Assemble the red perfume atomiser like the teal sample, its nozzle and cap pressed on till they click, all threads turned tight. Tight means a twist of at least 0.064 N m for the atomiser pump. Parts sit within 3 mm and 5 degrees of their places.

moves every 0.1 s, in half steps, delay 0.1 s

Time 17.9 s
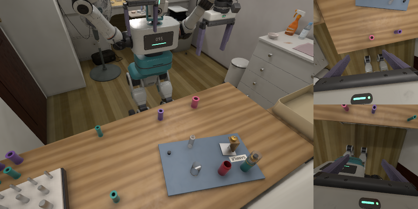C544 R481578462500600500408500461128e413544462 L564587432500600500408500460128e567548501

hold
B503500496
B511500486
B522499473
L500502496 B533499460
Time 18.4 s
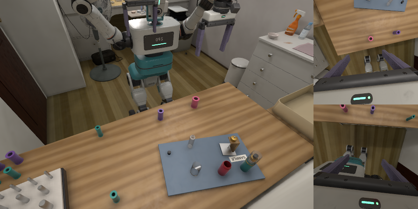C544 R480578459500600500407500463128e413544461 L562587427500600499407500463128e567548498

B543498449
R499500498 L498502497 B551498440
B556497433
B559496429
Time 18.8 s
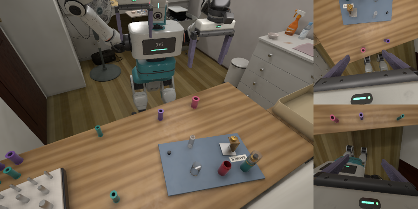C544 R475578445500600500403500476128e408544456 L551587402500600500403500476128e566548470

B560495427
B560496427
R498500501 B557496430
B552497436
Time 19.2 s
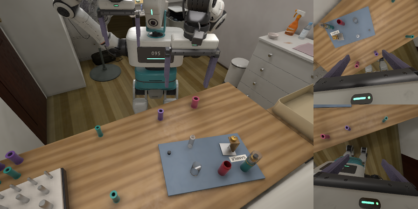C544 R460578423500600500400500501128e400544451 L524587361500600500400500501128e556548429

B546497444
B538498454
B528499466
R501500502 L502498503 B517500479
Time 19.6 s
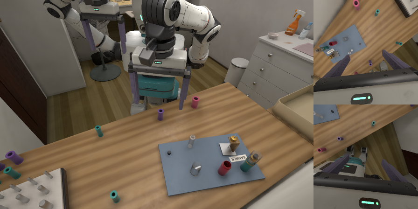C544 R449578411500600500401500516128e392544448 L502588341500600500401500516128e542548399

B507500491
R503500501 L504498502
hold
hold
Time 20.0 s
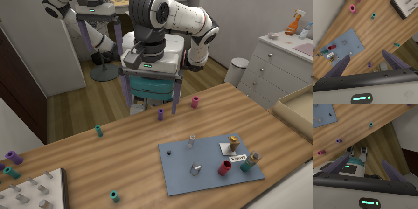C544 R446578409500600500402500520128e391544447 L497587337500600500402500520128e539548392

hold
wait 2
R495498499497502499500
R491498496497504499500
R485498495495506499500e493498520
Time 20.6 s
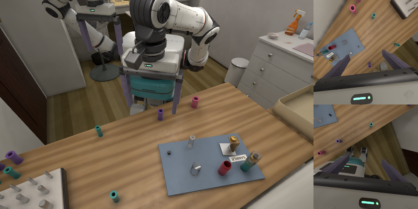C544 R446578409500600500402500520128e390544448 L497587337500600500402500520128e539548393

R480496493492508498500e491498531
R474494495490508499500e488500535
R470494492489510497500e486502539
R465492493486512497500e484506543
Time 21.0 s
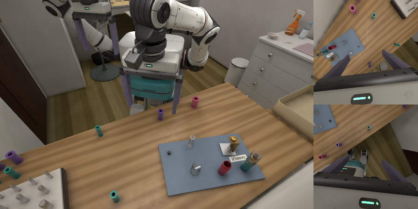C544 R441577408501600494403503526128e388544453 L497587337500600500402500520128e539548393

R459490494485514495500e482508548
R455490495485514495500e481512554
R449492493483514494500e478516557
R445492493481514492500e475522559
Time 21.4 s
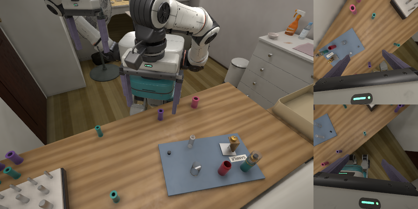C544 R433575406504598483407510535128e384546464 L497587337500600500402500520128e539548393

R442494497480514491500e475528559
R441496498480514491500e473534560
R438498498479512489500e475540559
R440500497480510486500e473548556
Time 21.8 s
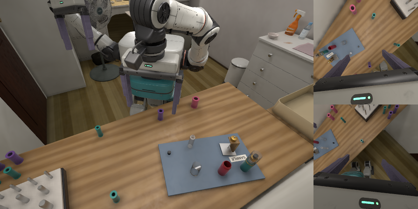C544 R420574405508594468412522542128e378553477 L497587337500600500402500520128e539548393

R442506497480508486500e473554551
R444510496480506486500e471560545
R449514493479504485500e470566539
R458518488479502485500e471568529
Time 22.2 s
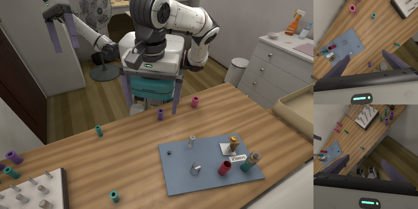C544 R407575404517587453418539542128e372565488 L497587337500600500402500520128e539548393

R468520482479498485500e472572519
R479522477478492487500e473572509
R491524473479490489500e473572498
R504524467479486489500e475570485
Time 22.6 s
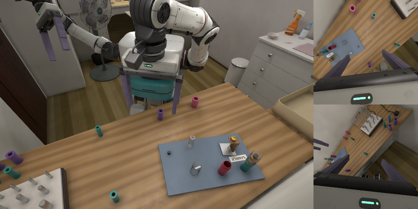C544 R400580401528575440423555533128e365581493 L497587337500600500402500520128e539548393

R517522462480482491500e478564478
R529518459481480492500e479556466
R543514458482478497500e479550454
R557510459481474500500e484544446
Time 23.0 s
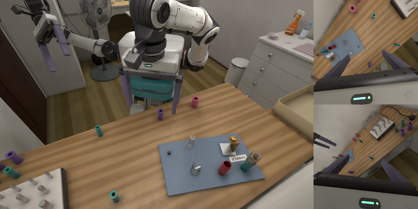C544 R403584392542562434425564513128e360596487 L497587337500600500402500520128e539548393

R570506461480472502500e487536440
R580504462480472505500e490524436 Le500500500
R588500468479470508500e496512435
R604496471478466511500e497502425 Le500504500
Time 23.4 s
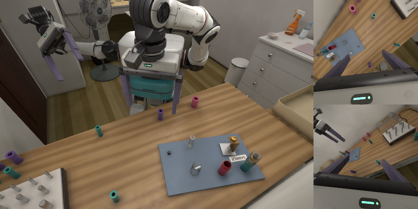C544 R417586384554554435424564490128e357603475 L497587337500600500402500520128e539547393

R602498479479468512500e504488432
R596500489480472514500e505480443
R594502497481472516500e507478442
R592506501483472517500e511470444
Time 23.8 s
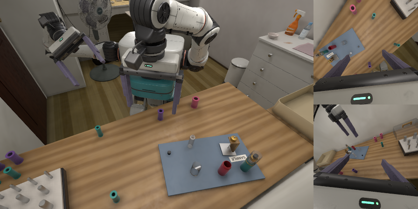C544 R439586379564550442424552461128e357602459 L497587337500600500402500520128e539548393

R585512505484474519500e514464450
R579514511484476519500e514460461
R573516512485478518500e518458464
R566518512486480520500e517458466
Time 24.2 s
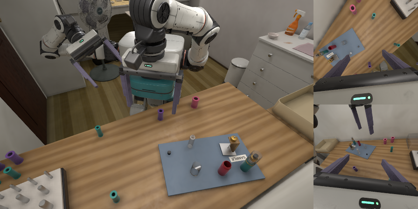C544 R458588380567553448427534440128e359594448 L497587337500600500402500520128e539548393

R557522513486482520500e519458473
R548524513488484519500e516460481
R540522513490486518500e516462484
R535522512490488515500e515468486
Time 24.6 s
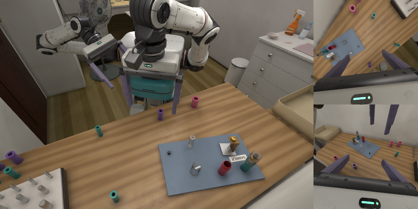C544 R471593383566558452433517428128e364585442 L497587337500600500402500520128e539548392

R527520510492490514500e515470491
R521518508494490513500e513472495
R516516507495492510500e511478496
R512512504497496507500e508482498
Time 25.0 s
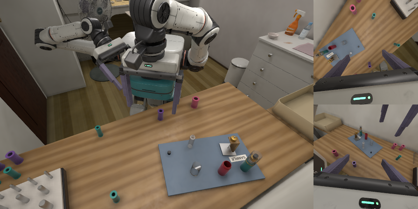C544 R477597385563562454437506422128e367578439 L497587337500600500402500520128e539548393

R508508505499496505500
R504506502498498504500
hold
hold
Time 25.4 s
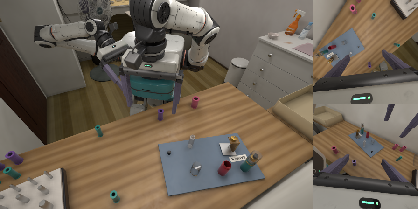C544 R480600386561564454440500420128e369575438 L497587337500600500402500520128e539548392

R509506495500500500497 L507504500500478500500
R519516489500500500489 L517510501500456500492e532498495
R533530478 L536518502500438500500e557498494
R549540468500500500478 L550524502500424500484e570494500
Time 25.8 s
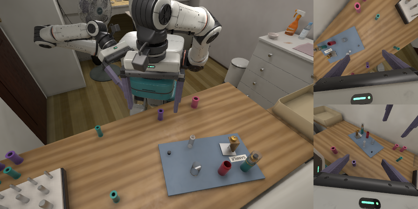C544 R481601386561564454440500420128e370574436 L498588337500600500400500508128e542547392

R559550462 L564530506500418500500e582494504
R566556458500500500489 L571536506500416500492e587498509
R567558455 L576540506501416502500e586506507
R567558455500500500490 L578538505501418502491e586516504
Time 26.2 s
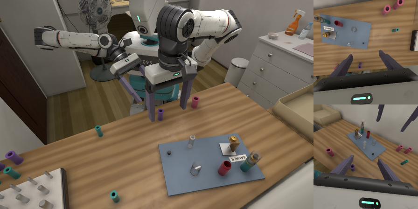C544 R494612377561564454440500420095e379572423 L512595338500600500416500446104e560546393

R567556455 L578538505500418500500e584524501
R568556454499500498489 L576538506500418500492e577524508
R567558455 L577540508502416499500e573528510
R567558455500502500489 L577538508502416499492e572534508
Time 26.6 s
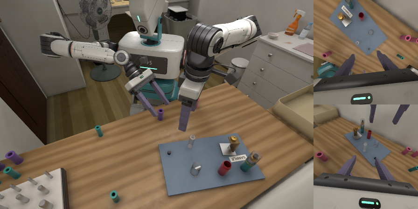C544 R509625367561565455441500420074e394573409 L529604339500600500464499407087e578551395

R567558455 L576538506500418500500e569536510
R568556457499500498492 L578540505500418500491e565538515
R561552459 L576540506502416499500e562544514
R553546464500500500497 L576538506502416499492e557542517
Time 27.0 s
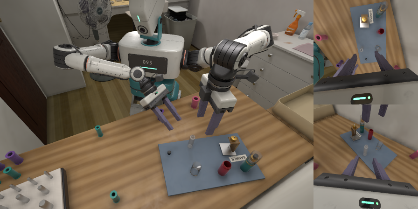C544 R524638358561565455440500420055e409580398 L546613341500600500526500404070e594559397

R536532474 L576538506500418500500e555546518
R521516485 L577538508500418500492e553546522
R509506492 L577540508502418499500e547548521
R502502496 L575538504502418499494e543548521
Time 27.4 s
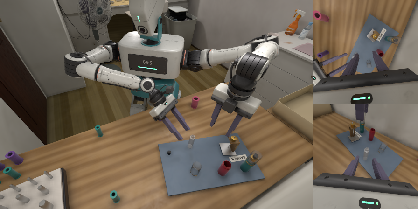C544 R532645353561565455441500420052e419586393 L561620342499600500573500432054e607569402

R501502497 L566534505501418497500
L554528505501422497500e526536517
L537518503499440498500e518528510
L522510501500464500500
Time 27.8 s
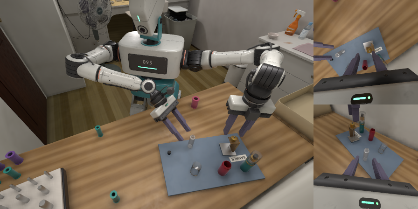C544 R533646352561565455441500420052e419586393 L578629343500600500600500495048e615579406

L510504501500482500500
L504502500500490500497
L502500499500496500497
L500500500500500500497
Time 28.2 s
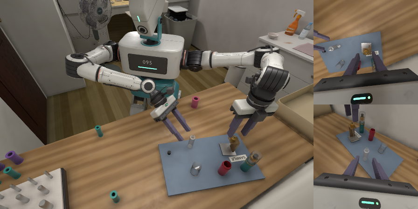C544 R533646352561565455441500420052e419586393 L581630343500600500599500515048e617581407

hold
hold
hold
R505506497500500500496 L500508500500500500495
R510512494500500500488 L501518502499500498490
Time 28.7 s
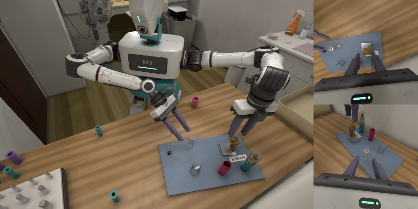C544 R533646352561565455440500420052e419586393 L581630343500600500599500515045e617581407

R519522489 L501530502
R525528483 L500536500500500500500
R527530479 L500530500
R525528480 L501520502
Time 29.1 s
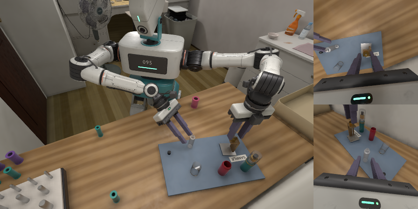C544 R537650349561565455441500420040e423589392 L581636344500600500599500515035e618583408

R518520487 L500510500
R512510493 L500506500
R506506494
R503504498
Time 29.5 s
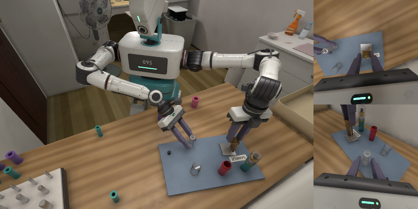C544 R541655346561565455441500420040e428593390 L581639344500600500599500515035e618585408

hold
hold
R500500500499500498475 L500500500500500500485
hold
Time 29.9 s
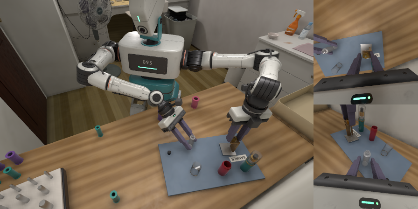C544 R542655346561565455441500420040e429593390 L581639344500600500599500515035e618585408

hold
hold
hold
hold
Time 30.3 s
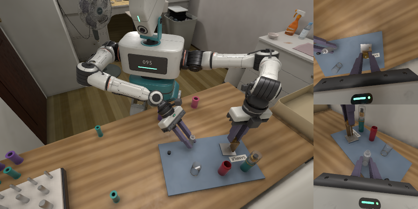C544 R542655346562564455441500420024e428594390 L581639344500600500599500515023e618585408

L500500500500500500497
hold
R500500500500500500490
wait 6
L500490500500484500500
L500474500500464500500
L500452500500450500500
L499432498500440500500
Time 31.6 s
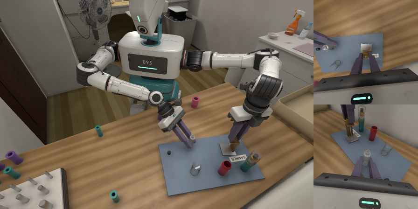C544 R542655346562564455441500420023e428594390 L581637344500600500596500528023e618584408

L496418500500436500500e481456495
L487418501500434500500e476450496
L458442504500434500500e471454490
L429472505502436499500
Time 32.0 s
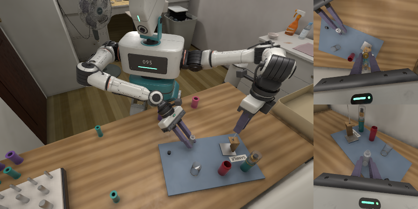C544 R542655346562564455441500420023e428594390 L580622344500600500577500564023e614576407

L411490507502436499500
L405498508500434500500
L405502508498434501500
L405500505499434503500e453458484
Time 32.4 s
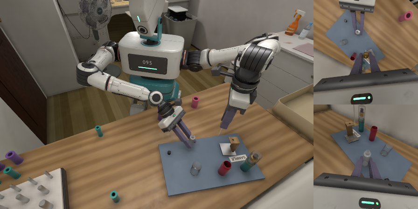C544 R542655346562564454441500420023e428594390 L564616345501600500537499593023e606567403

L413500506501434502500
L427500507501438502500
L454506504499454503500
L479508501498472501500
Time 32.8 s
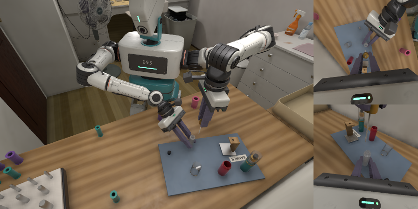C544 R542655346562564455441500420023e428594390 L545616347501600501488500599023e595558399

L493506500500484500500
L498504501501492502500
L500502500
hold
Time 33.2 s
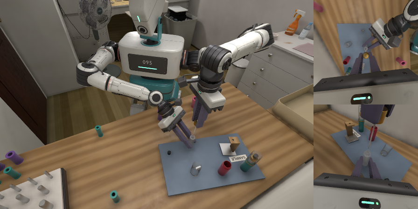C544 R542655346562564455441500420023e428594390 L540618347501600500468500595023e594557399

hold
hold
hold
L500510500
L498524501
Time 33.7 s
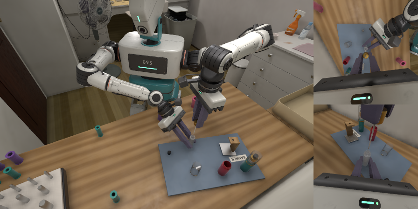C544 R542655346562564454441500420023e428594390 L540618347500600500468500595023e594557399

L500542500
L500554500
L500562500e516532484
L500560500e516532484
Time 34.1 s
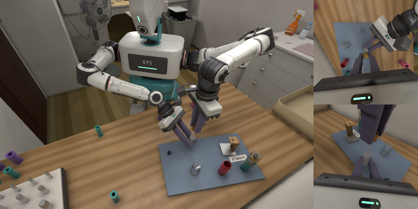C544 R542655346562564455441500420023e428594390 L540628347500600500468500595023e595560397

L500544500e508518490
L500524500e502508496
L500512500e501504497
L500506500e501504497
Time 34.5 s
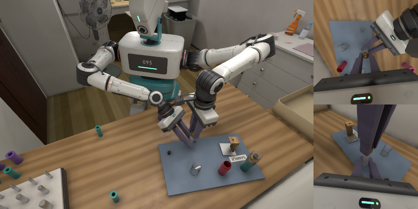C544 R542655346562564454441500420023e428594390 L540636347500600500468500595023e597565395

L500502500
hold
L500500500
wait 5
L500502500
L500504500
L500506500
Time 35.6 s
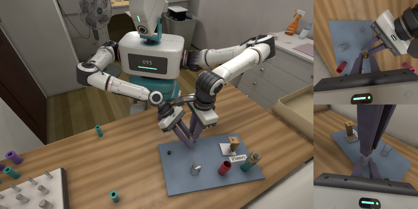C544 R542655346562564454441500420023e428594390 L540637347500600500468500595023e598565394

L500506500
L500506500
hold
hold
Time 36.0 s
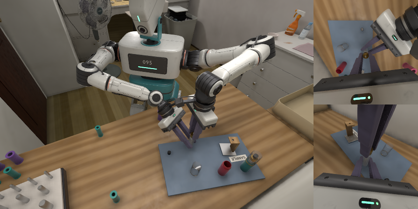C544 R542655346562564455441500420023e428594390 L540638347500600500468500595023e598566394

hold
L500504500
L500506500500508500500
L500506500500548500500
L500504500500592500500
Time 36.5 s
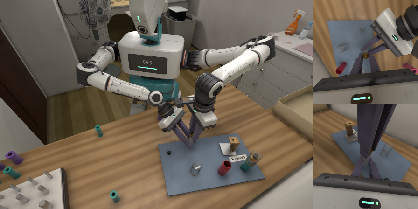C544 R542655346562564455441500420023e428594390 L540639347500600500470500595023e598566394

L500504500500612500500
L500504500500616500500e506516494
L500504500500616500500
L500504500500616500500
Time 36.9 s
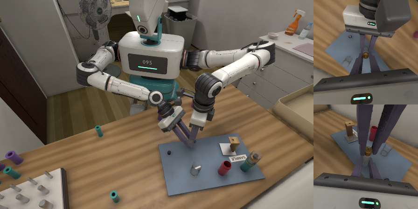C544 R542655346562564454440500420023e428594390 L540639347500600500545500589023e599570392

L500504500500618500500e506516494
L500504500500618500500
L500504500500616500500
L500504500500616500500e504516495
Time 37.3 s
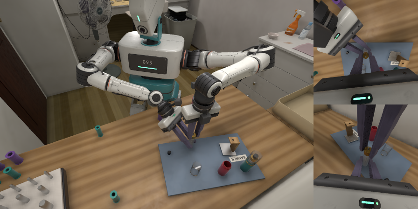C544 R542655346562564454440500420023e428594390 L540639347501600500595499532023e600574391

L500504500501618502500
L500504500501618502500
L500504500500616500500e502512496
L500504500500616500500
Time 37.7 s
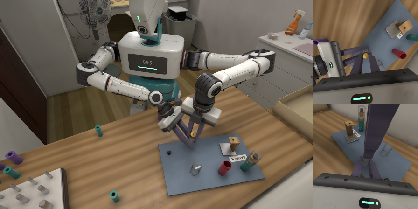C544 R542655346562564454441500420023e428594390 L540639347500600500578500438023e601577390

L500504500500618500500
L500504500500618500500e501512495
L500504500502616499500
L500504500502616499500
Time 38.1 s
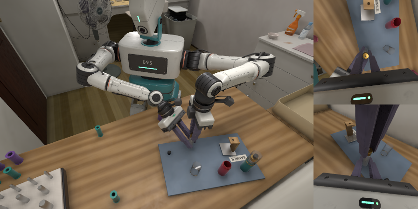C544 R542655346562564454440500420023e428594390 L540640347500600499501499400023e602580389

L500504500500616500500e501510497
L500504500500618500500
L500504500502618499500
L500504500502616499500e500510496
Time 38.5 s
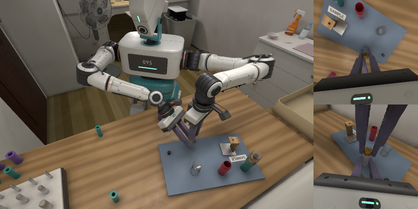C544 R542655346562564454441500420023e428594390 L540640347500600499431500427023e602582388

L500504500500616500500
L500504500500618500500
L500504500502618499500e500508496
L500504500502608499500
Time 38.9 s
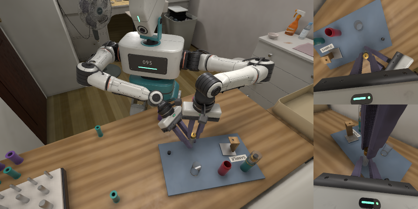C544 R542655346562564454440500420023e428594390 L540640347500600500402500519023e602585387

L500504500500568500500
L500504500500524500500
hold
hold
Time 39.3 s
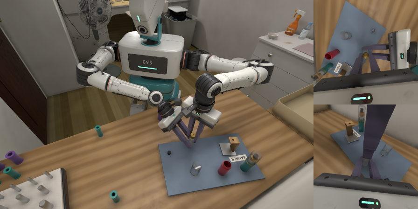C544 R542655346562564454440500420023e428594390 L540640347500600500424500565023e602586387

L500502500500500500510
L500502500500492500500
L500500500500452500500
L500500500500408500500e500488504
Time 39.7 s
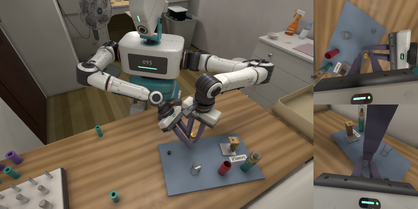C544 R542655346562564455441500420023e428594390 L540640347500600500420500560033e602586387

L500498500500390500500
L500498500500388500500
L500500500500386500500e498488504
L498500501500386500500
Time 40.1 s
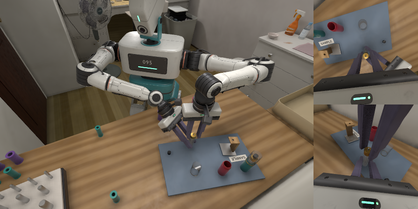C544 R542655346562564455441500420023e428594390 L540640347500600500400500493033e602584387

L500500500500386500500
L500500500500386500500e500488504
L500500500500388500500
L500500500498388501500
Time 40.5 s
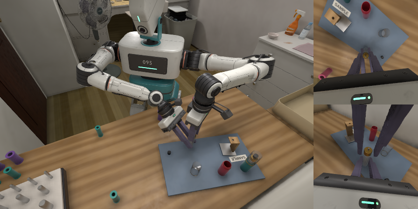C544 R542655346562564455441500420023e428594390 L540640347500600500441500419033e602581388

L500500500498386501500e501490506
L500500500500386500500
L499500498500388500500e499486505
L500500500500386500500
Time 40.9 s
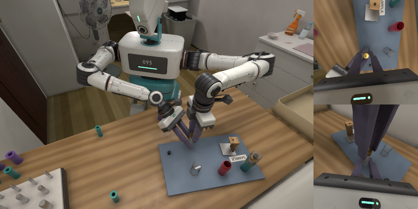C544 R542655346562564454441500420023e428594390 L540640347500600500533500406033e602579389

L500500500500386500500
L500500500500388500496e497484507
L500500500500388500500
L500498500500394500487
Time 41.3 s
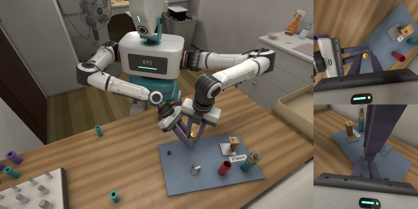C544 R542655346562564455441500420023e428594390 L540640347500600500593500464033e601576390

L500500500500434500500
hold
hold
L500500500500500500500
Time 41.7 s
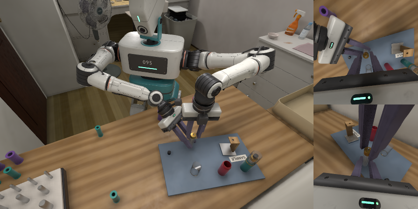C544 R542655346562564455441500420023e428594390 L540640347500600500600500503033e601575391

hold
L500500500500506500500
L500502500500544500500
L500504500500584500500e503508498
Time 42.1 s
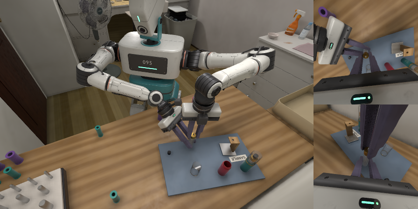C544 R542655346562564454440500420023e428594390 L540640347500600500600500497023e601575391

L500506500500602500500
L500506500500606500500
L500508500500606500500e505514497
L500508500500606500500e502510496
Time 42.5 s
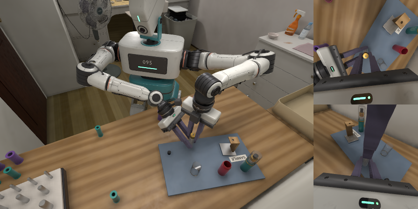C544 R542655346562564454440500420023e428594390 L540640347500600499570499429023e601577390

L500508500502606499500e502512496
L500508500502606499500e501514495
L500506500503606501500e502514496
L500506500501606502500
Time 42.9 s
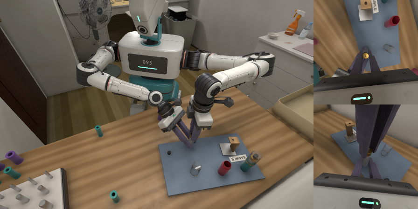C544 R542655346562564454440500420023e428594390 L540640347500600500497500400023e602579389

L500506500500606500500
L500506500500606500500e500508496
L500506500502606499500
L500506500500604500500
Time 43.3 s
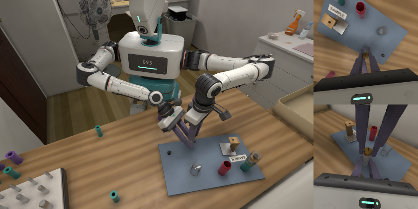C544 R542655346562564454440500420023e428594390 L540640347500600500426500433023e602582388

L500506500500604500500
L500506500500606500500e501508497
L500506500502606499500
L500506500502606499500
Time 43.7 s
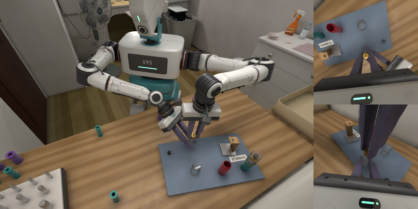C544 R542655346562564454440500420023e428594390 L540640347500600500400500506023e602584387

L500506500500606500500e501510497
L500506500500598500500
L500506500500562500500
hold
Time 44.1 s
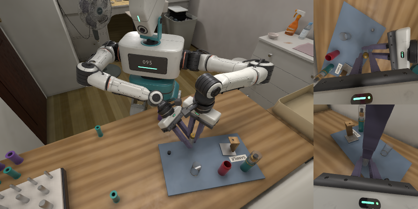C544 R542655346562564454440500420023e428594390 L540640347500600500430500572023e602586387

hold
hold
L500504500500500500510
L500502500500492500500
L500500500500454500500
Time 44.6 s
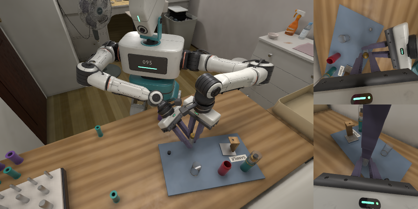C544 R542655346562564454440500420023e428594390 L540640347500600500434500575023e602586387

L500500500500416500500e500488504
L500500500500398500500
L500500500500394500500
R499500498 L499500498500394500500
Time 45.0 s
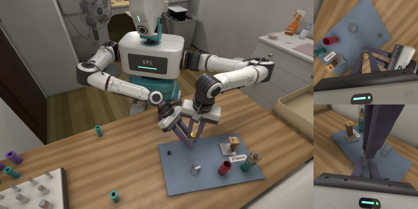C544 R542655346562564455441500420023e428594390 L540640347500600500402500521023e602585387

L499500498500396500500e497488502
L500500500500396500500
L501500502500394500500
L500500500500394500500e500488504
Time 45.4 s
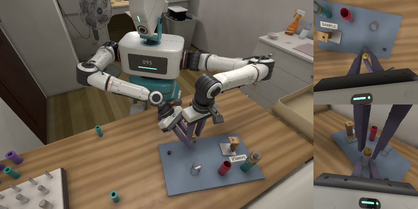C544 R542655346562564455441500420023e428594390 L540640347500600500417500444033e602583388

L500500500500394500500
L500500500498394501500
L500500500498396501500e500486507
L500500500500396500500
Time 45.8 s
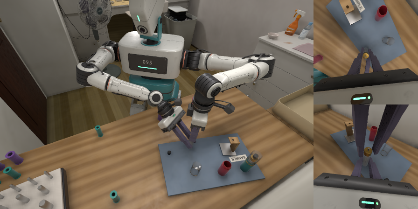C544 R542655346562564455441500420023e428594390 L540640347500600500483500401033e602581388

L498500501500394500500
L500500500500394500500
L500500500500396500500e499488505
L500500500500396500500
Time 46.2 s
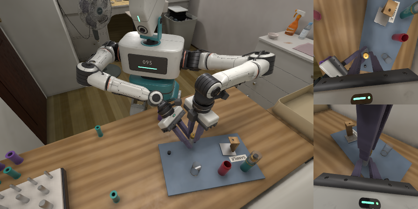C544 R542655346562564455441500420023e428594390 L540640347500600500559500419033e601578389

L500500500500394500496
L500500500500394500500e499486505
L500500500500402500487
L500500500500440500500
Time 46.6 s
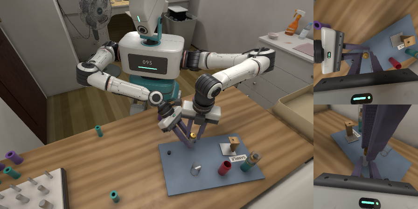C544 R542655346562564455441500420023e428594390 L540640347500600500599500486033e601575390

L500500500500480500500
hold
L500500500499508498500
L500500500500544500500
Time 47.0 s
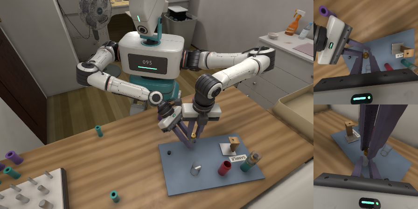C544 R542655346562564454441500420023e428594390 L540640347500600500600500503023e601575391

L500502500500584500500e503508498
L500504500500602500500
L500506500500606500500
L500506500500606500500
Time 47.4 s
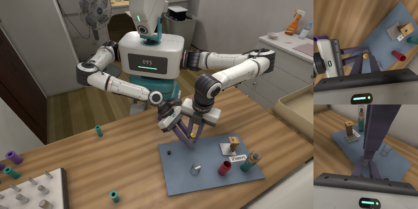C544 R542655346562564454440500420023e428594390 L540640347501600500583499444023e601576390

L500506500501604502500e503510498
L500506500501604502500
L500506500500606500500
L500506500502606499500
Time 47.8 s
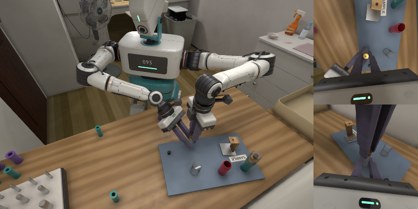C544 R542655346562564454440500420023e428594390 L540640347500600499517499401023e602579389

L498506501502606499500e500508496
L498504501500606500500
L498504501500606500500
L500504500502604499500
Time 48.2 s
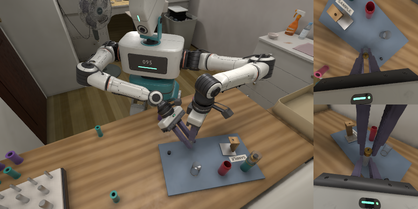C544 R542655346562564454440500420023e428594390 L540640347500600499449500414023e602581388

L501504502502604499500e501508497
L501504502501606502500
L499504503501606502500
L498504501502606499500e498506497
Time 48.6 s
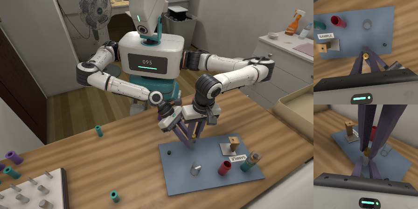C544 R542655346562564454441500420023e428594390 L540641347500600500401499487023e602584388

L500504500502606499500
L500504500500606500500
L501504502500598500500
L501504502500560500500
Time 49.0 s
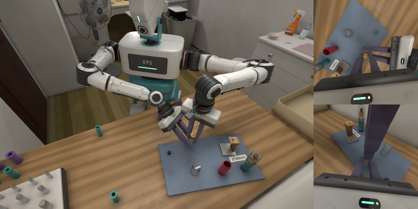C544 R542655346562564454440500420023e428594390 L540641347500600500421500562023e602586387

R500500500500500500500 L501504502500522500500
L500502500
Le498492501
hold
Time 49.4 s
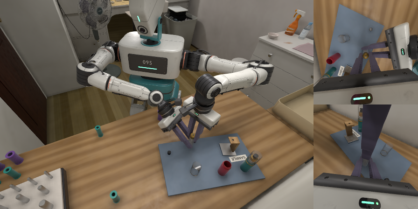C544 R542655346561564454440500420023e428594390 L540641347500600500434500575023e602587387

hold
R500500500500500500523
hold
hold
hold
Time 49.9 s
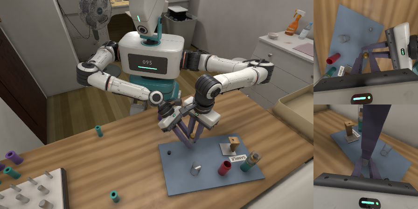C544 R542655346561564454440500420023e428594390 L540641347500600500434500575023e602586387

hold
hold
R500498500
R494492506 L500492500
R484484512 L500478500502498499500
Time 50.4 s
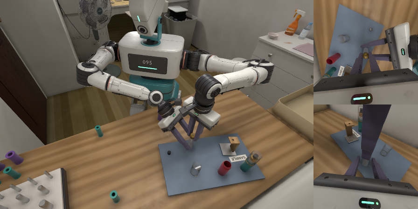C544 R542655346562564454440500420046e428594390 L540641347500600500434500575023e602586387

R469468523 L501454497500486500500
R458454527 L508436493500472500500
R453436514 L521430480500458500500
R453424496 L537434464500450500500
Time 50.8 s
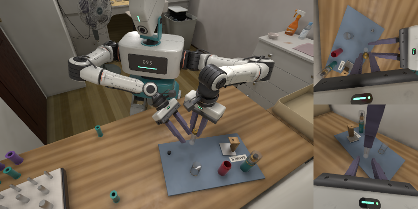C544 R534646351562564454440500420046e421589392 L541630346500600500423500564023e601583387

R461420474 L551452449500446500500
R472420456 L563472439499444498500e494486501
R477428451 L569488433499446498500e492488498
R479438457 L570496430499446498500
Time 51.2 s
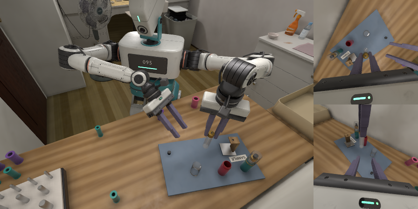C544 R526629344562564454440500420046e413579397 L553621334500600501404499527023e599579387

R484454470 L564500436499446498500
R491472482 L556502445499448498500
R497488490 L540502462497462499500
L522502478497478499500
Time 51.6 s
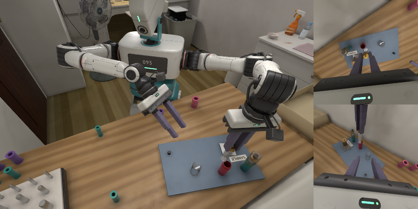C544 R523620338562564454440500420046e412577398 L566620321499600501401500488023e596578385

L509500488499488498500
L503500493499494498500
hold
hold
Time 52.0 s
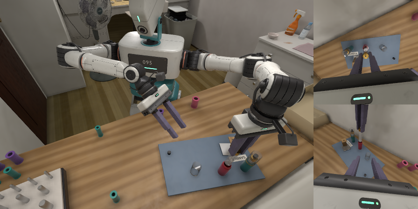C544 R523620338562564454440500420046e412577398 L568620319500600500402500480023e595578384

L500500500
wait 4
L502506499
L503514501
L501516502
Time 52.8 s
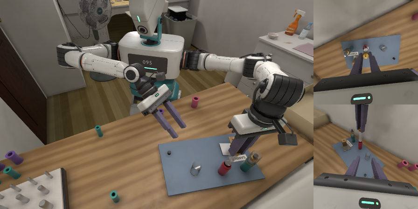C544 R523620338562564454440500420046e412577398 L568621319500600500402500480023e595579384

L500514500
hold
L500502500
hold
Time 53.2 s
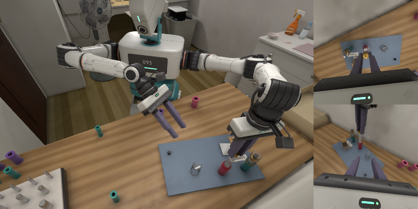C544 R523620338562564454440500420046e412577398 L569624319500600500402500480023e596580384

hold
L500508500
L500520500
L500536500
L500546500
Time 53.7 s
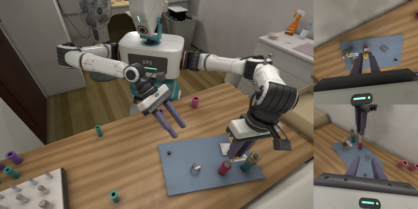C544 R523620338562564454440500420046e412577398 L569626319500600500402500480023e597581385

L500548500
L500546500
L500534500
L500522500
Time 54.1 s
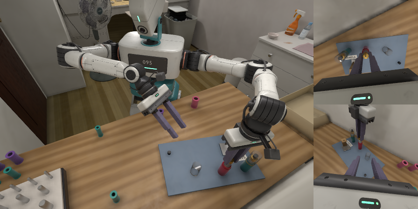C544 R523620338562564454440500420046e412577398 L569637319500600500402500480023e600585385

L500512500
L500508500
hold
hold
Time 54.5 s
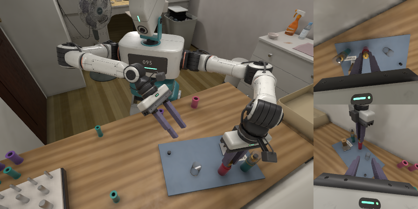C544 R523620338562564454440500420046e412577398 L569640319500600500402500480023e601587385

hold
hold
L500502500500500500513
hold
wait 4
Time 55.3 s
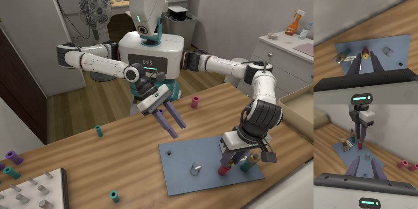C544 R523620338562564454440500420046e412577398 L568640319500600500402500480036e601587385

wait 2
R491500496500502500500 L500488500
R478500487500504500500 L500474500
R457500479500508500500 L497456502e490478499
R439500469500512500500 L487446505e485470498
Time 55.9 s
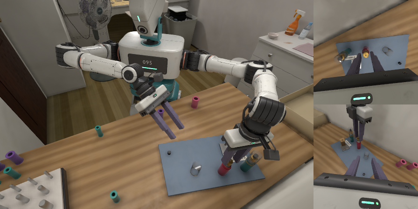C544 R521620337561564453439500421046e411578398 L569637319500600500402500480036e600586385

R425500464500516500500 L460456515
R416500457500518500500e458496520 L431478525
R413500456500518500500 L415494530
R414500458500518500500 L410502533
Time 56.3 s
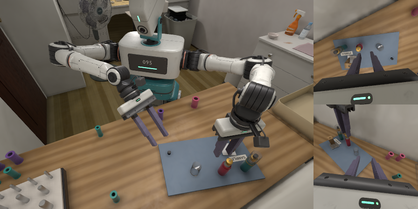C544 R503620327554564446429500429046e403578402 L558628323500600500402500480036e597581384

R421500461501516502500 L410514533
R433500466501514502500 L415524533
R452500475498510501500 L418538531e476502484
R470500485498506501500 L423548527501500502500e476504484
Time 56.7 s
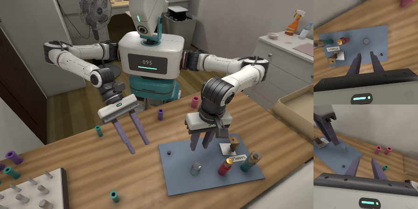C544 R487620319548564440422500438046e395579405 L538632330501600500402501480036e592580381

R487500494 L429558526e475510482
L434562526
L439560523
L449552519
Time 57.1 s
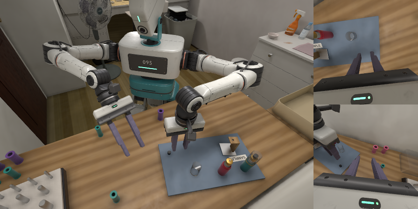C544 R484620318546564439421500439046e394579406 L523645336501600500402501480036e586582377

L465534512
L481518507
L490510503
L497506502
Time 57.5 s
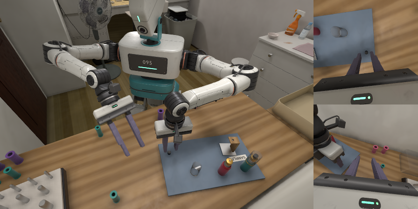C544 R484620318546564439421500439046e394579406 L516652338500600500402500480036e582584374

hold
hold
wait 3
L500508500500500500495
L500518500500500500491
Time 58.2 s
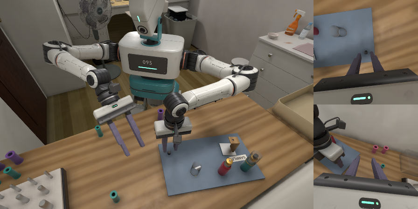C544 R484620318546564439421500439046e394579406 L516652338500600500402500480036e582585374

L500526500
L500528500
L500524500
L500516500
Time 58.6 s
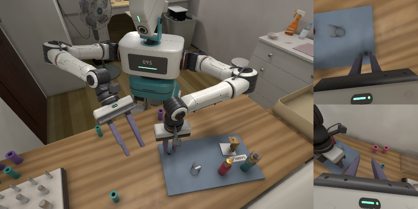C544 R484620318546564439421500439046e394579406 L516657338500600500402500480027e582587373

L500510500
L500506500
L498504501
hold
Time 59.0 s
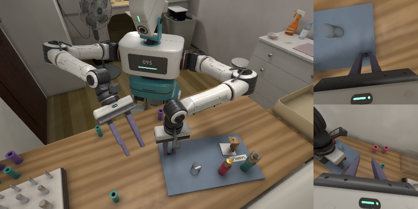C544 R484620318546564439421500439046e394579406 L516660338500600500402500480027e582588373

L500500500500500500481
hold
hold
hold
hold
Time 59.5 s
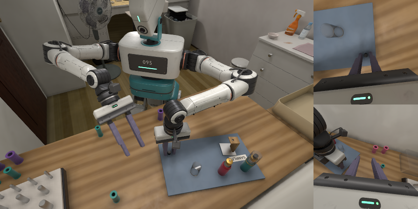C544 R484620318546564439421500439046e394579406 L516660338500600500402500480027e582588373

hold
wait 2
L500490500
L500474500
L502452499e500474507
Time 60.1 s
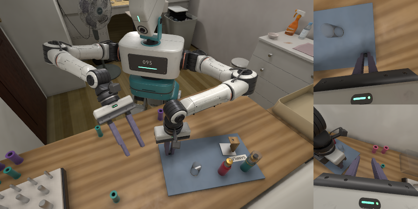C544 R484620318546564439421500439046e394579406 L516659338500600500402500480014e582588373

L505436497
L517422494
L531416489
L550424482
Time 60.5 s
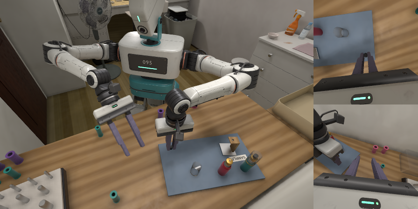C544 R484620318546564439421500439046e394579406 L517646338500600500402500480014e582582375

L566438477
L578456470
L585472467e533496520
L590488467e532500518
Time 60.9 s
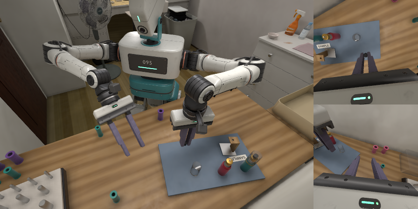C544 R484620318547564439421500439046e394579406 L531632333500600500402500480014e588579379

L592498466e532506518
L592506466
L590506467
L585504470
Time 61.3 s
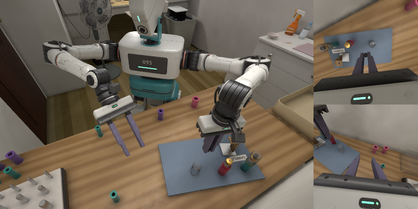C544 R484620318546564439421500439046e394579406 L551630325499600500402500480014e595581383

L572504473
L549504480
L528502488
L513500495
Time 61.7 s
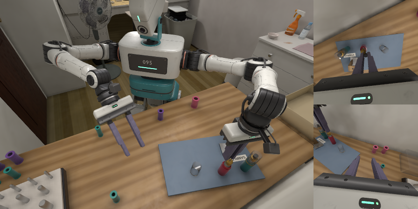C544 R484620318546564439421500439046e394579406 L567631320500600500402500480014e599583385

L506500499
hold
hold
L500500500
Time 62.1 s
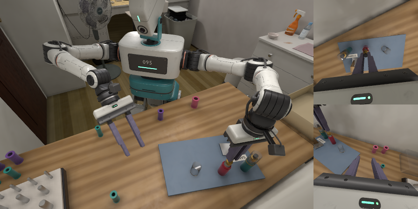C544 R484620318546564439421500439046e394579406 L569631319500600500402500480014e599583385

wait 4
L500506500
L500510500
L500514500
L500516500
L500516500
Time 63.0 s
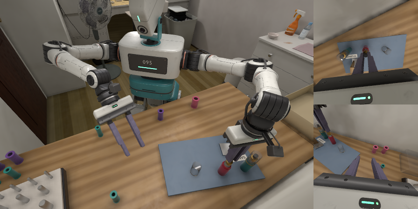C544 R484620318546564439421500439046e394579406 L569633319500600500402500480014e599584385

L500520500
hold
hold
L502508499
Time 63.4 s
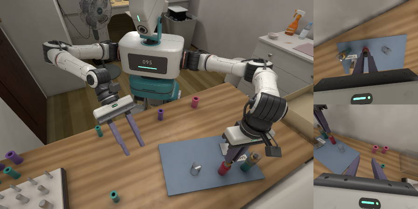C544 R484620318547564439421500439046e394579406 L568634319500600499402500480014e600585385

L502502499503500501510
L500500500502500499508
hold
L500500500500500500500
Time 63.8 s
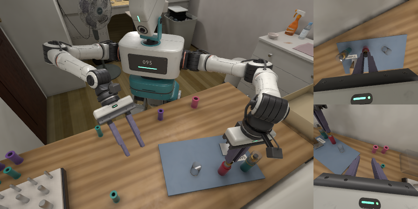C544 R484620318546564439421500439046e394579406 L568634319500600500402500480014e599584385

hold
hold
hold
L500492500
L500486500
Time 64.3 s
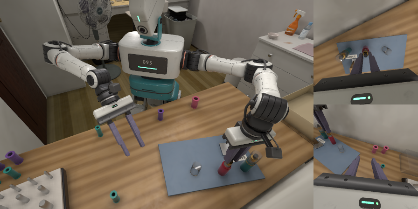C544 R484620318546564439421500439046e394579406 L568634319500600500402500480022e599584385

L500482500
L500484500
L500490500
hold
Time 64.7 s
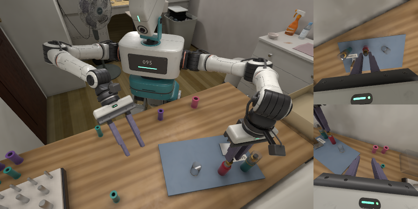C544 R484620318546564439421500439046e394579406 L569631319500600500402500480022e599583385

hold
L500500500500500500497
hold
L498500501500500500478
hold
L500500500
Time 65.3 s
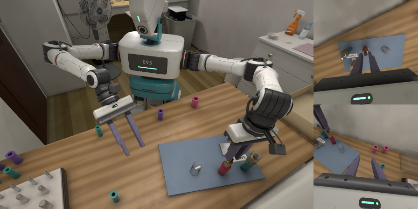C544 R484620318546564439421500439046e394579406 L568631319500600500402500480013e599583385

hold
L500502500
L500510500
L500516500
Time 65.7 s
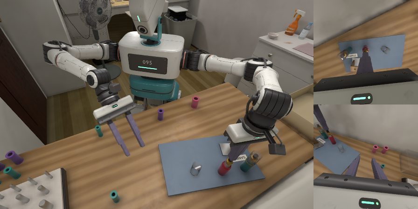C544 R484620318546564439421500439046e394579406 L568631319500600500402500480000e599583385

L501512502
hold
L502508499
hold
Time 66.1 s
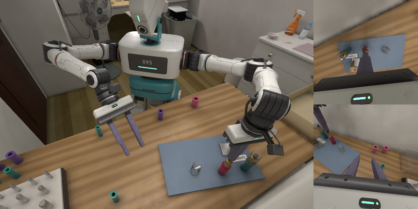C544 R484620318546564439421500439046e394579406 L568632319500600500402500480000e599584385

hold
L501514502
L501520502
L502528499
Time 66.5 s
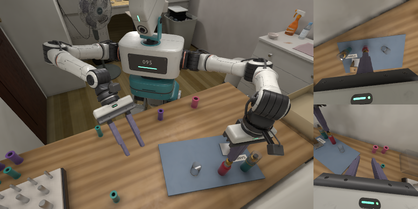C544 R484620318546564439421500439046e394579406 L568632319500600499402500480000e599584385

L502536499
L503538501
L504542500
L504544500
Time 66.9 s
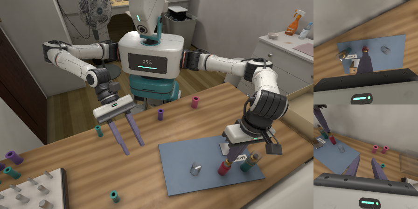C544 R484619319547564439421500439046e394579406 L568633319500600498402499480000e600585385

hold
hold
L505520501
L505500501e495490499
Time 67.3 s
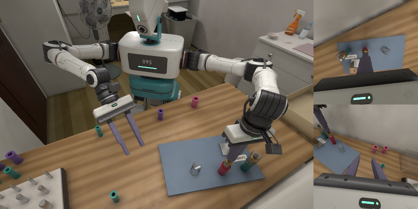C544 R484620319547564439421500439046e394579406 L568633319500600498402499480000e600585385

L502494499
L500492500500500500525
hold
hold
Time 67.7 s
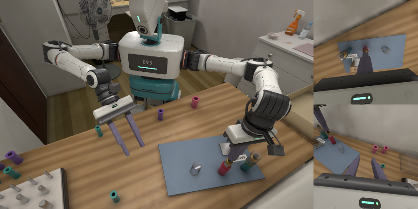C544 R484620318546564439421500439046e394579406 L568632319500600500402500480000e599583385

hold
hold
hold
L500502500
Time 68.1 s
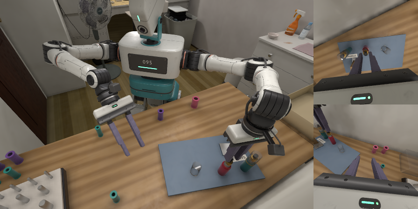C544 R484620318546564439421500439046e394579406 L568632319500600500402500480025e599583385

L500508500
L500512500
L500514500
L500512500
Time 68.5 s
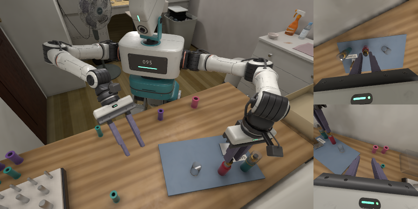C544 R484620318546564439421500439046e394579406 L568633319500600500402500480025e599584385

L500508500
L500506500
hold
hold
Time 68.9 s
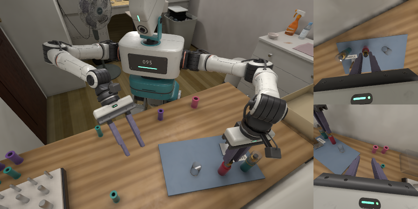C544 R484620318546564439421500439046e394579406 L568635319500600500402500480025e600584385

L500500500500500500482
hold
hold
hold
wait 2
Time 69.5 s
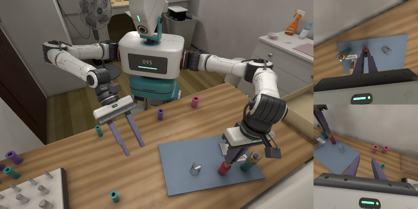C544 R484620318546564439421500439046e394579406 L569635319500600500402500480014e600584385

hold
L500494500
L500488500
L500486500
L500492500
L500496500
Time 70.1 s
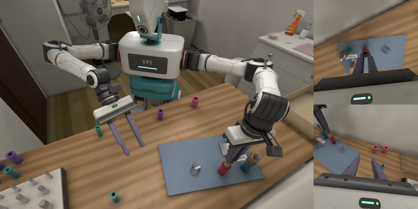C544 R484620318546564439421500439046e394579406 L569633319500600500402500480014e599584385

hold
hold
hold
L500508500
L500514500
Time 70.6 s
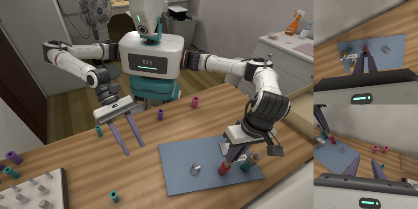C544 R484620318546564439421500439046e394579406 L568633319500600500402500480014e599584385

L500514500
L500508500500500500513
hold
hold
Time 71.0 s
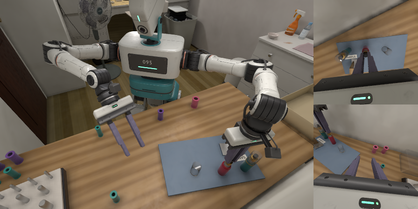C544 R484620318546564439421500439046e394579406 L568635319500600500402500480014e600585385

hold
hold
L500490500
L498478501
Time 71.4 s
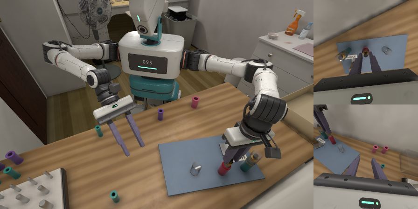C544 R484620318546564439421500439046e394579406 L568635319500600500402500480027e600585385

L488462500
L476456498
L446472500
L420498499500500500514
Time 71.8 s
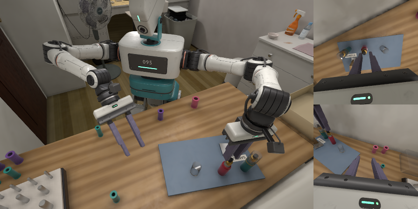C544 R484620318546564439421500439046e394579406 L566628319500600500402500480027e597582384

L416530499
L426552500500500500526e474508480
L440562501e481512484
L453558500501500502523
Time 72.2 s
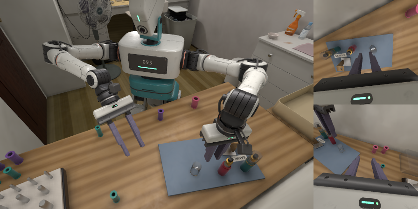C544 R484620318546564439421500439046e394579406 L551631319500600500402500480027e590582379

L468542498
L481524500
L491512501
L496504500
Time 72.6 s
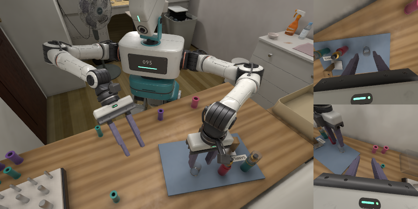C544 R484620318546564439421500439046e394579406 L541643319500600501402500480056e587585377

hold
L500500500
hold
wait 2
L500512500500500500494
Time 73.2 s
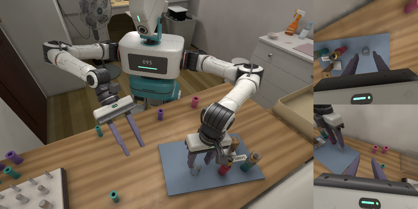C544 R484620318546564439421500439046e394579406 L541643319500600500402500480056e587585377

L500522500500500500490
L500532500
L500536500
L501530497
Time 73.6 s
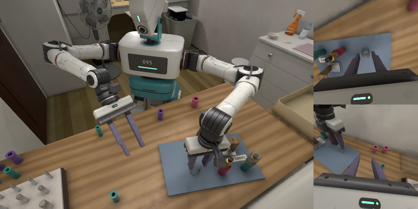C544 R484620318546564439421500439046e394579406 L541649319500600500402500480046e588587376

L502520499
L500512500
L500506500
hold
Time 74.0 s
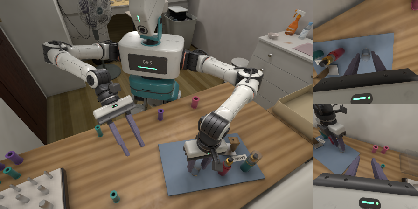C544 R484620318546564439421500439046e394579406 L541653318500600500402500480046e589589376

hold
L500500500500500500478
hold
hold
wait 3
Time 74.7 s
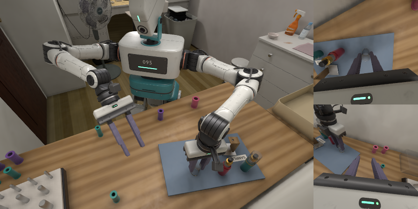C544 R484620318546564439421500439046e394579406 L541653318500600500402500480032e589589376

hold
hold
L500488500500500500490
L500472500
L498446501
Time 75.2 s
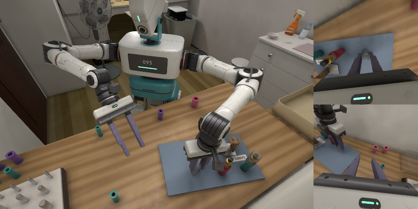C544 R484620318546564439421500439046e394579406 L541651318500600500402500480031e589589376

L500426500
L500410500
L503402501e478454506
L515408502
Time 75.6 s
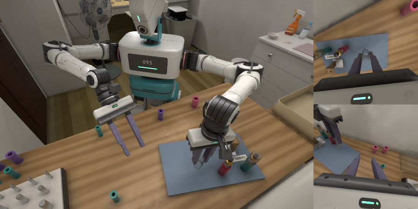C544 R484620318546564439421500439046e394579406 L541634319500600500402500480030e586583377

L534422503
L565456503
L589488505497500499500
L594506504489500497500
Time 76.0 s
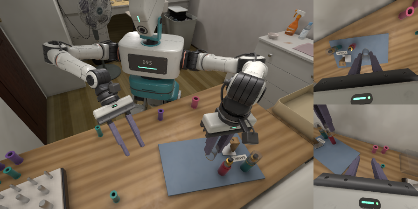C544 R484620318547564439421500439046e394579406 L551620319500600500402500480030e587576380

L583512502483500494500
L557510501485500495500
L532506499492500498500
L516504500
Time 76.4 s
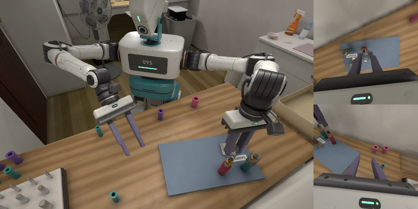C544 R484620318547564439421500439046e394579406 L567622320502599489402500480030e600580388

L507502500497500499500
hold
L500500500
hold
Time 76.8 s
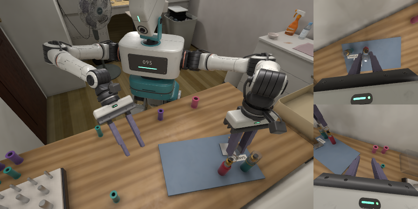C544 R484620318546564439421500439046e394579406 L568622320503599488402500480030e602581389

hold
L500500500
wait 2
L500512500
L499526498
L500540500
L501546502e512514504
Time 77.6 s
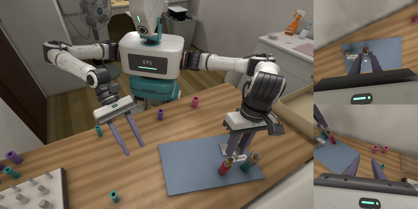C544 R484620318546564439421500439046e394579406 L568625320503599488402500480030e603582389

L501540502e510508505
L499530503
L499518503
L500508500
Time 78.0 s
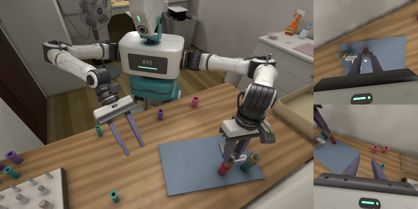C544 R484620318546564439421500439046e394579406 L568634320503599488402500480032e605585390

hold
L501500497
L502500496
hold
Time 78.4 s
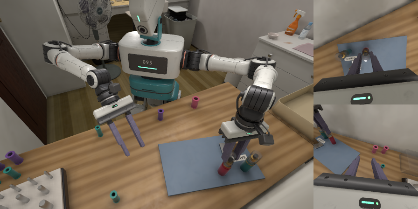C544 R484620318546564439421500439046e394579406 L568635320502599488402500480033e605585390

L499500498
L498500497
hold
L502500499
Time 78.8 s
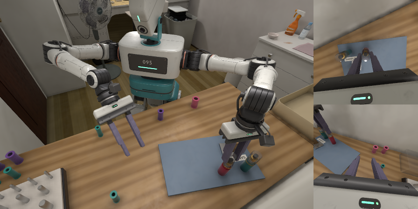C544 R484620318546564439421500439046e394579406 L568635319502599488402500480033e605585390

L502502499
L501504497
hold
L500504500
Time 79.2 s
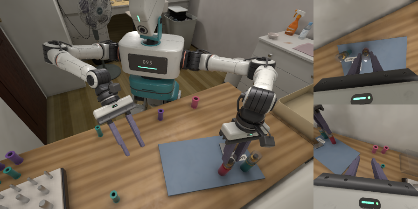C544 R484620318546564439421500439046e394579406 L568635319502599488402500480033e605585390

hold
hold
hold
L501500497505500501500
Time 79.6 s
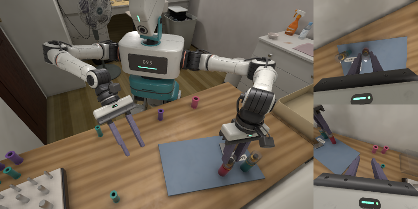C544 R484620318546564439421500439046e394579406 L568636319502599488402500480033e605585390

L501502497511500503500
L500502496513500502500
L500502496511500503500
L501502497508498502500
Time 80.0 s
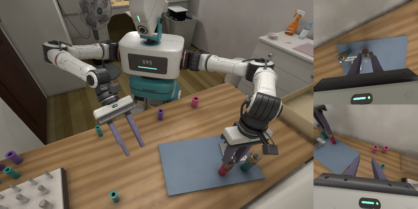C544 R484620318546564439421500439046e394579406 L569636318501600496402500480033e602585387

L500504500507500500500
L500508500
L500512500
L502516499
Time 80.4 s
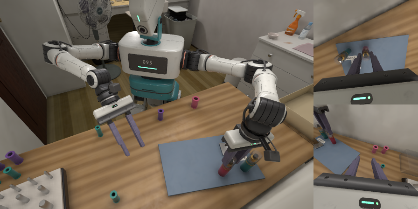C544 R484620318546564439421500439046e394579406 L569637318500600500402500480033e599585385

L502524499
L502530499
L502534499
hold
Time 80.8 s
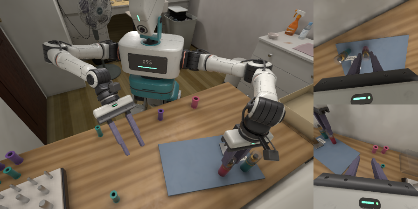C544 R484620318547564439421500439046e394579406 L568637318500600499402500480033e600585385

hold
L503520498
L503508498
L502504499
L502500499
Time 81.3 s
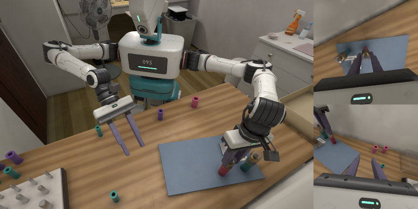C544 R484620318546564439421500439046e394579406 L568637318500600500402500480033e599585385

L502494499
L502488499
L500486500
L500490500
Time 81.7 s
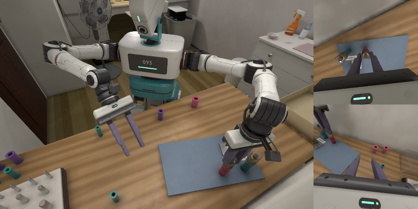C544 R484620318546564439421500439046e394579406 L569637318500600500402500480033e599585385

L500496500
hold
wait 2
L500506500
L500514500
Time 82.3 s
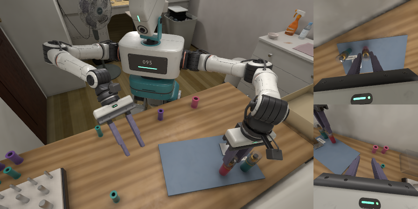C544 R484620318546564439421500439046e394579406 L569635318500600500402500480033e599584385

L500514500
L500508500500500500513
hold
hold
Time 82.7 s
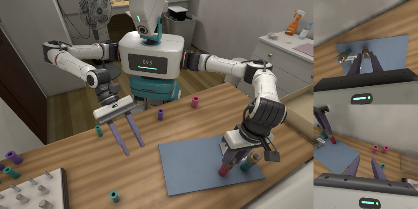C544 R484620318546564439421500439046e394579406 L569637318500600500402500480033e599585385

hold
L500498500
L500488500
L500472500
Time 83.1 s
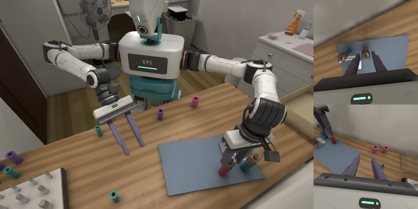C544 R484620318546564439421500439046e394579406 L569637318500600500402500480046e599585385

L498448501
L499428505
L497418525e493464511
L494422548e509460527
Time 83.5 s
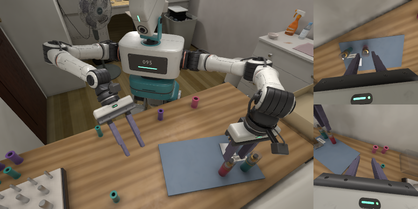C544 R484620318546564439421500439046e394579406 L569627318500600500402500480046e597581384

L491436563e521460539
L492454568e526464543
L494470552e519474535
L496482533e509480523
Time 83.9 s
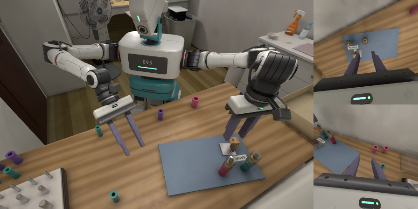C544 R484620318547564439421500439046e394579406 L567612331501600499402500480046e601573392

L497494514e502488511
hold
hold
L500500500
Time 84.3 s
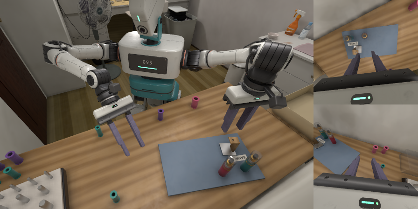C544 R484620318546564439421500439046e394579406 L566610335500600500402500480046e602570395

hold
hold
hold
hold
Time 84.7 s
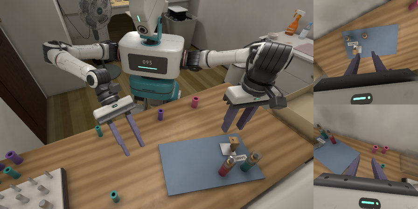C544 R484620318546564439421500439046e394579406 L566610335500600500402500480046e602570395

hold
hold
hold
hold
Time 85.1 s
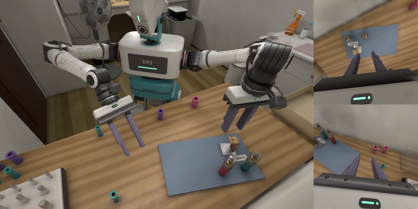C544 R484620318546564439421500439046e394579406 L566610335500600500402500480046e602570395

done
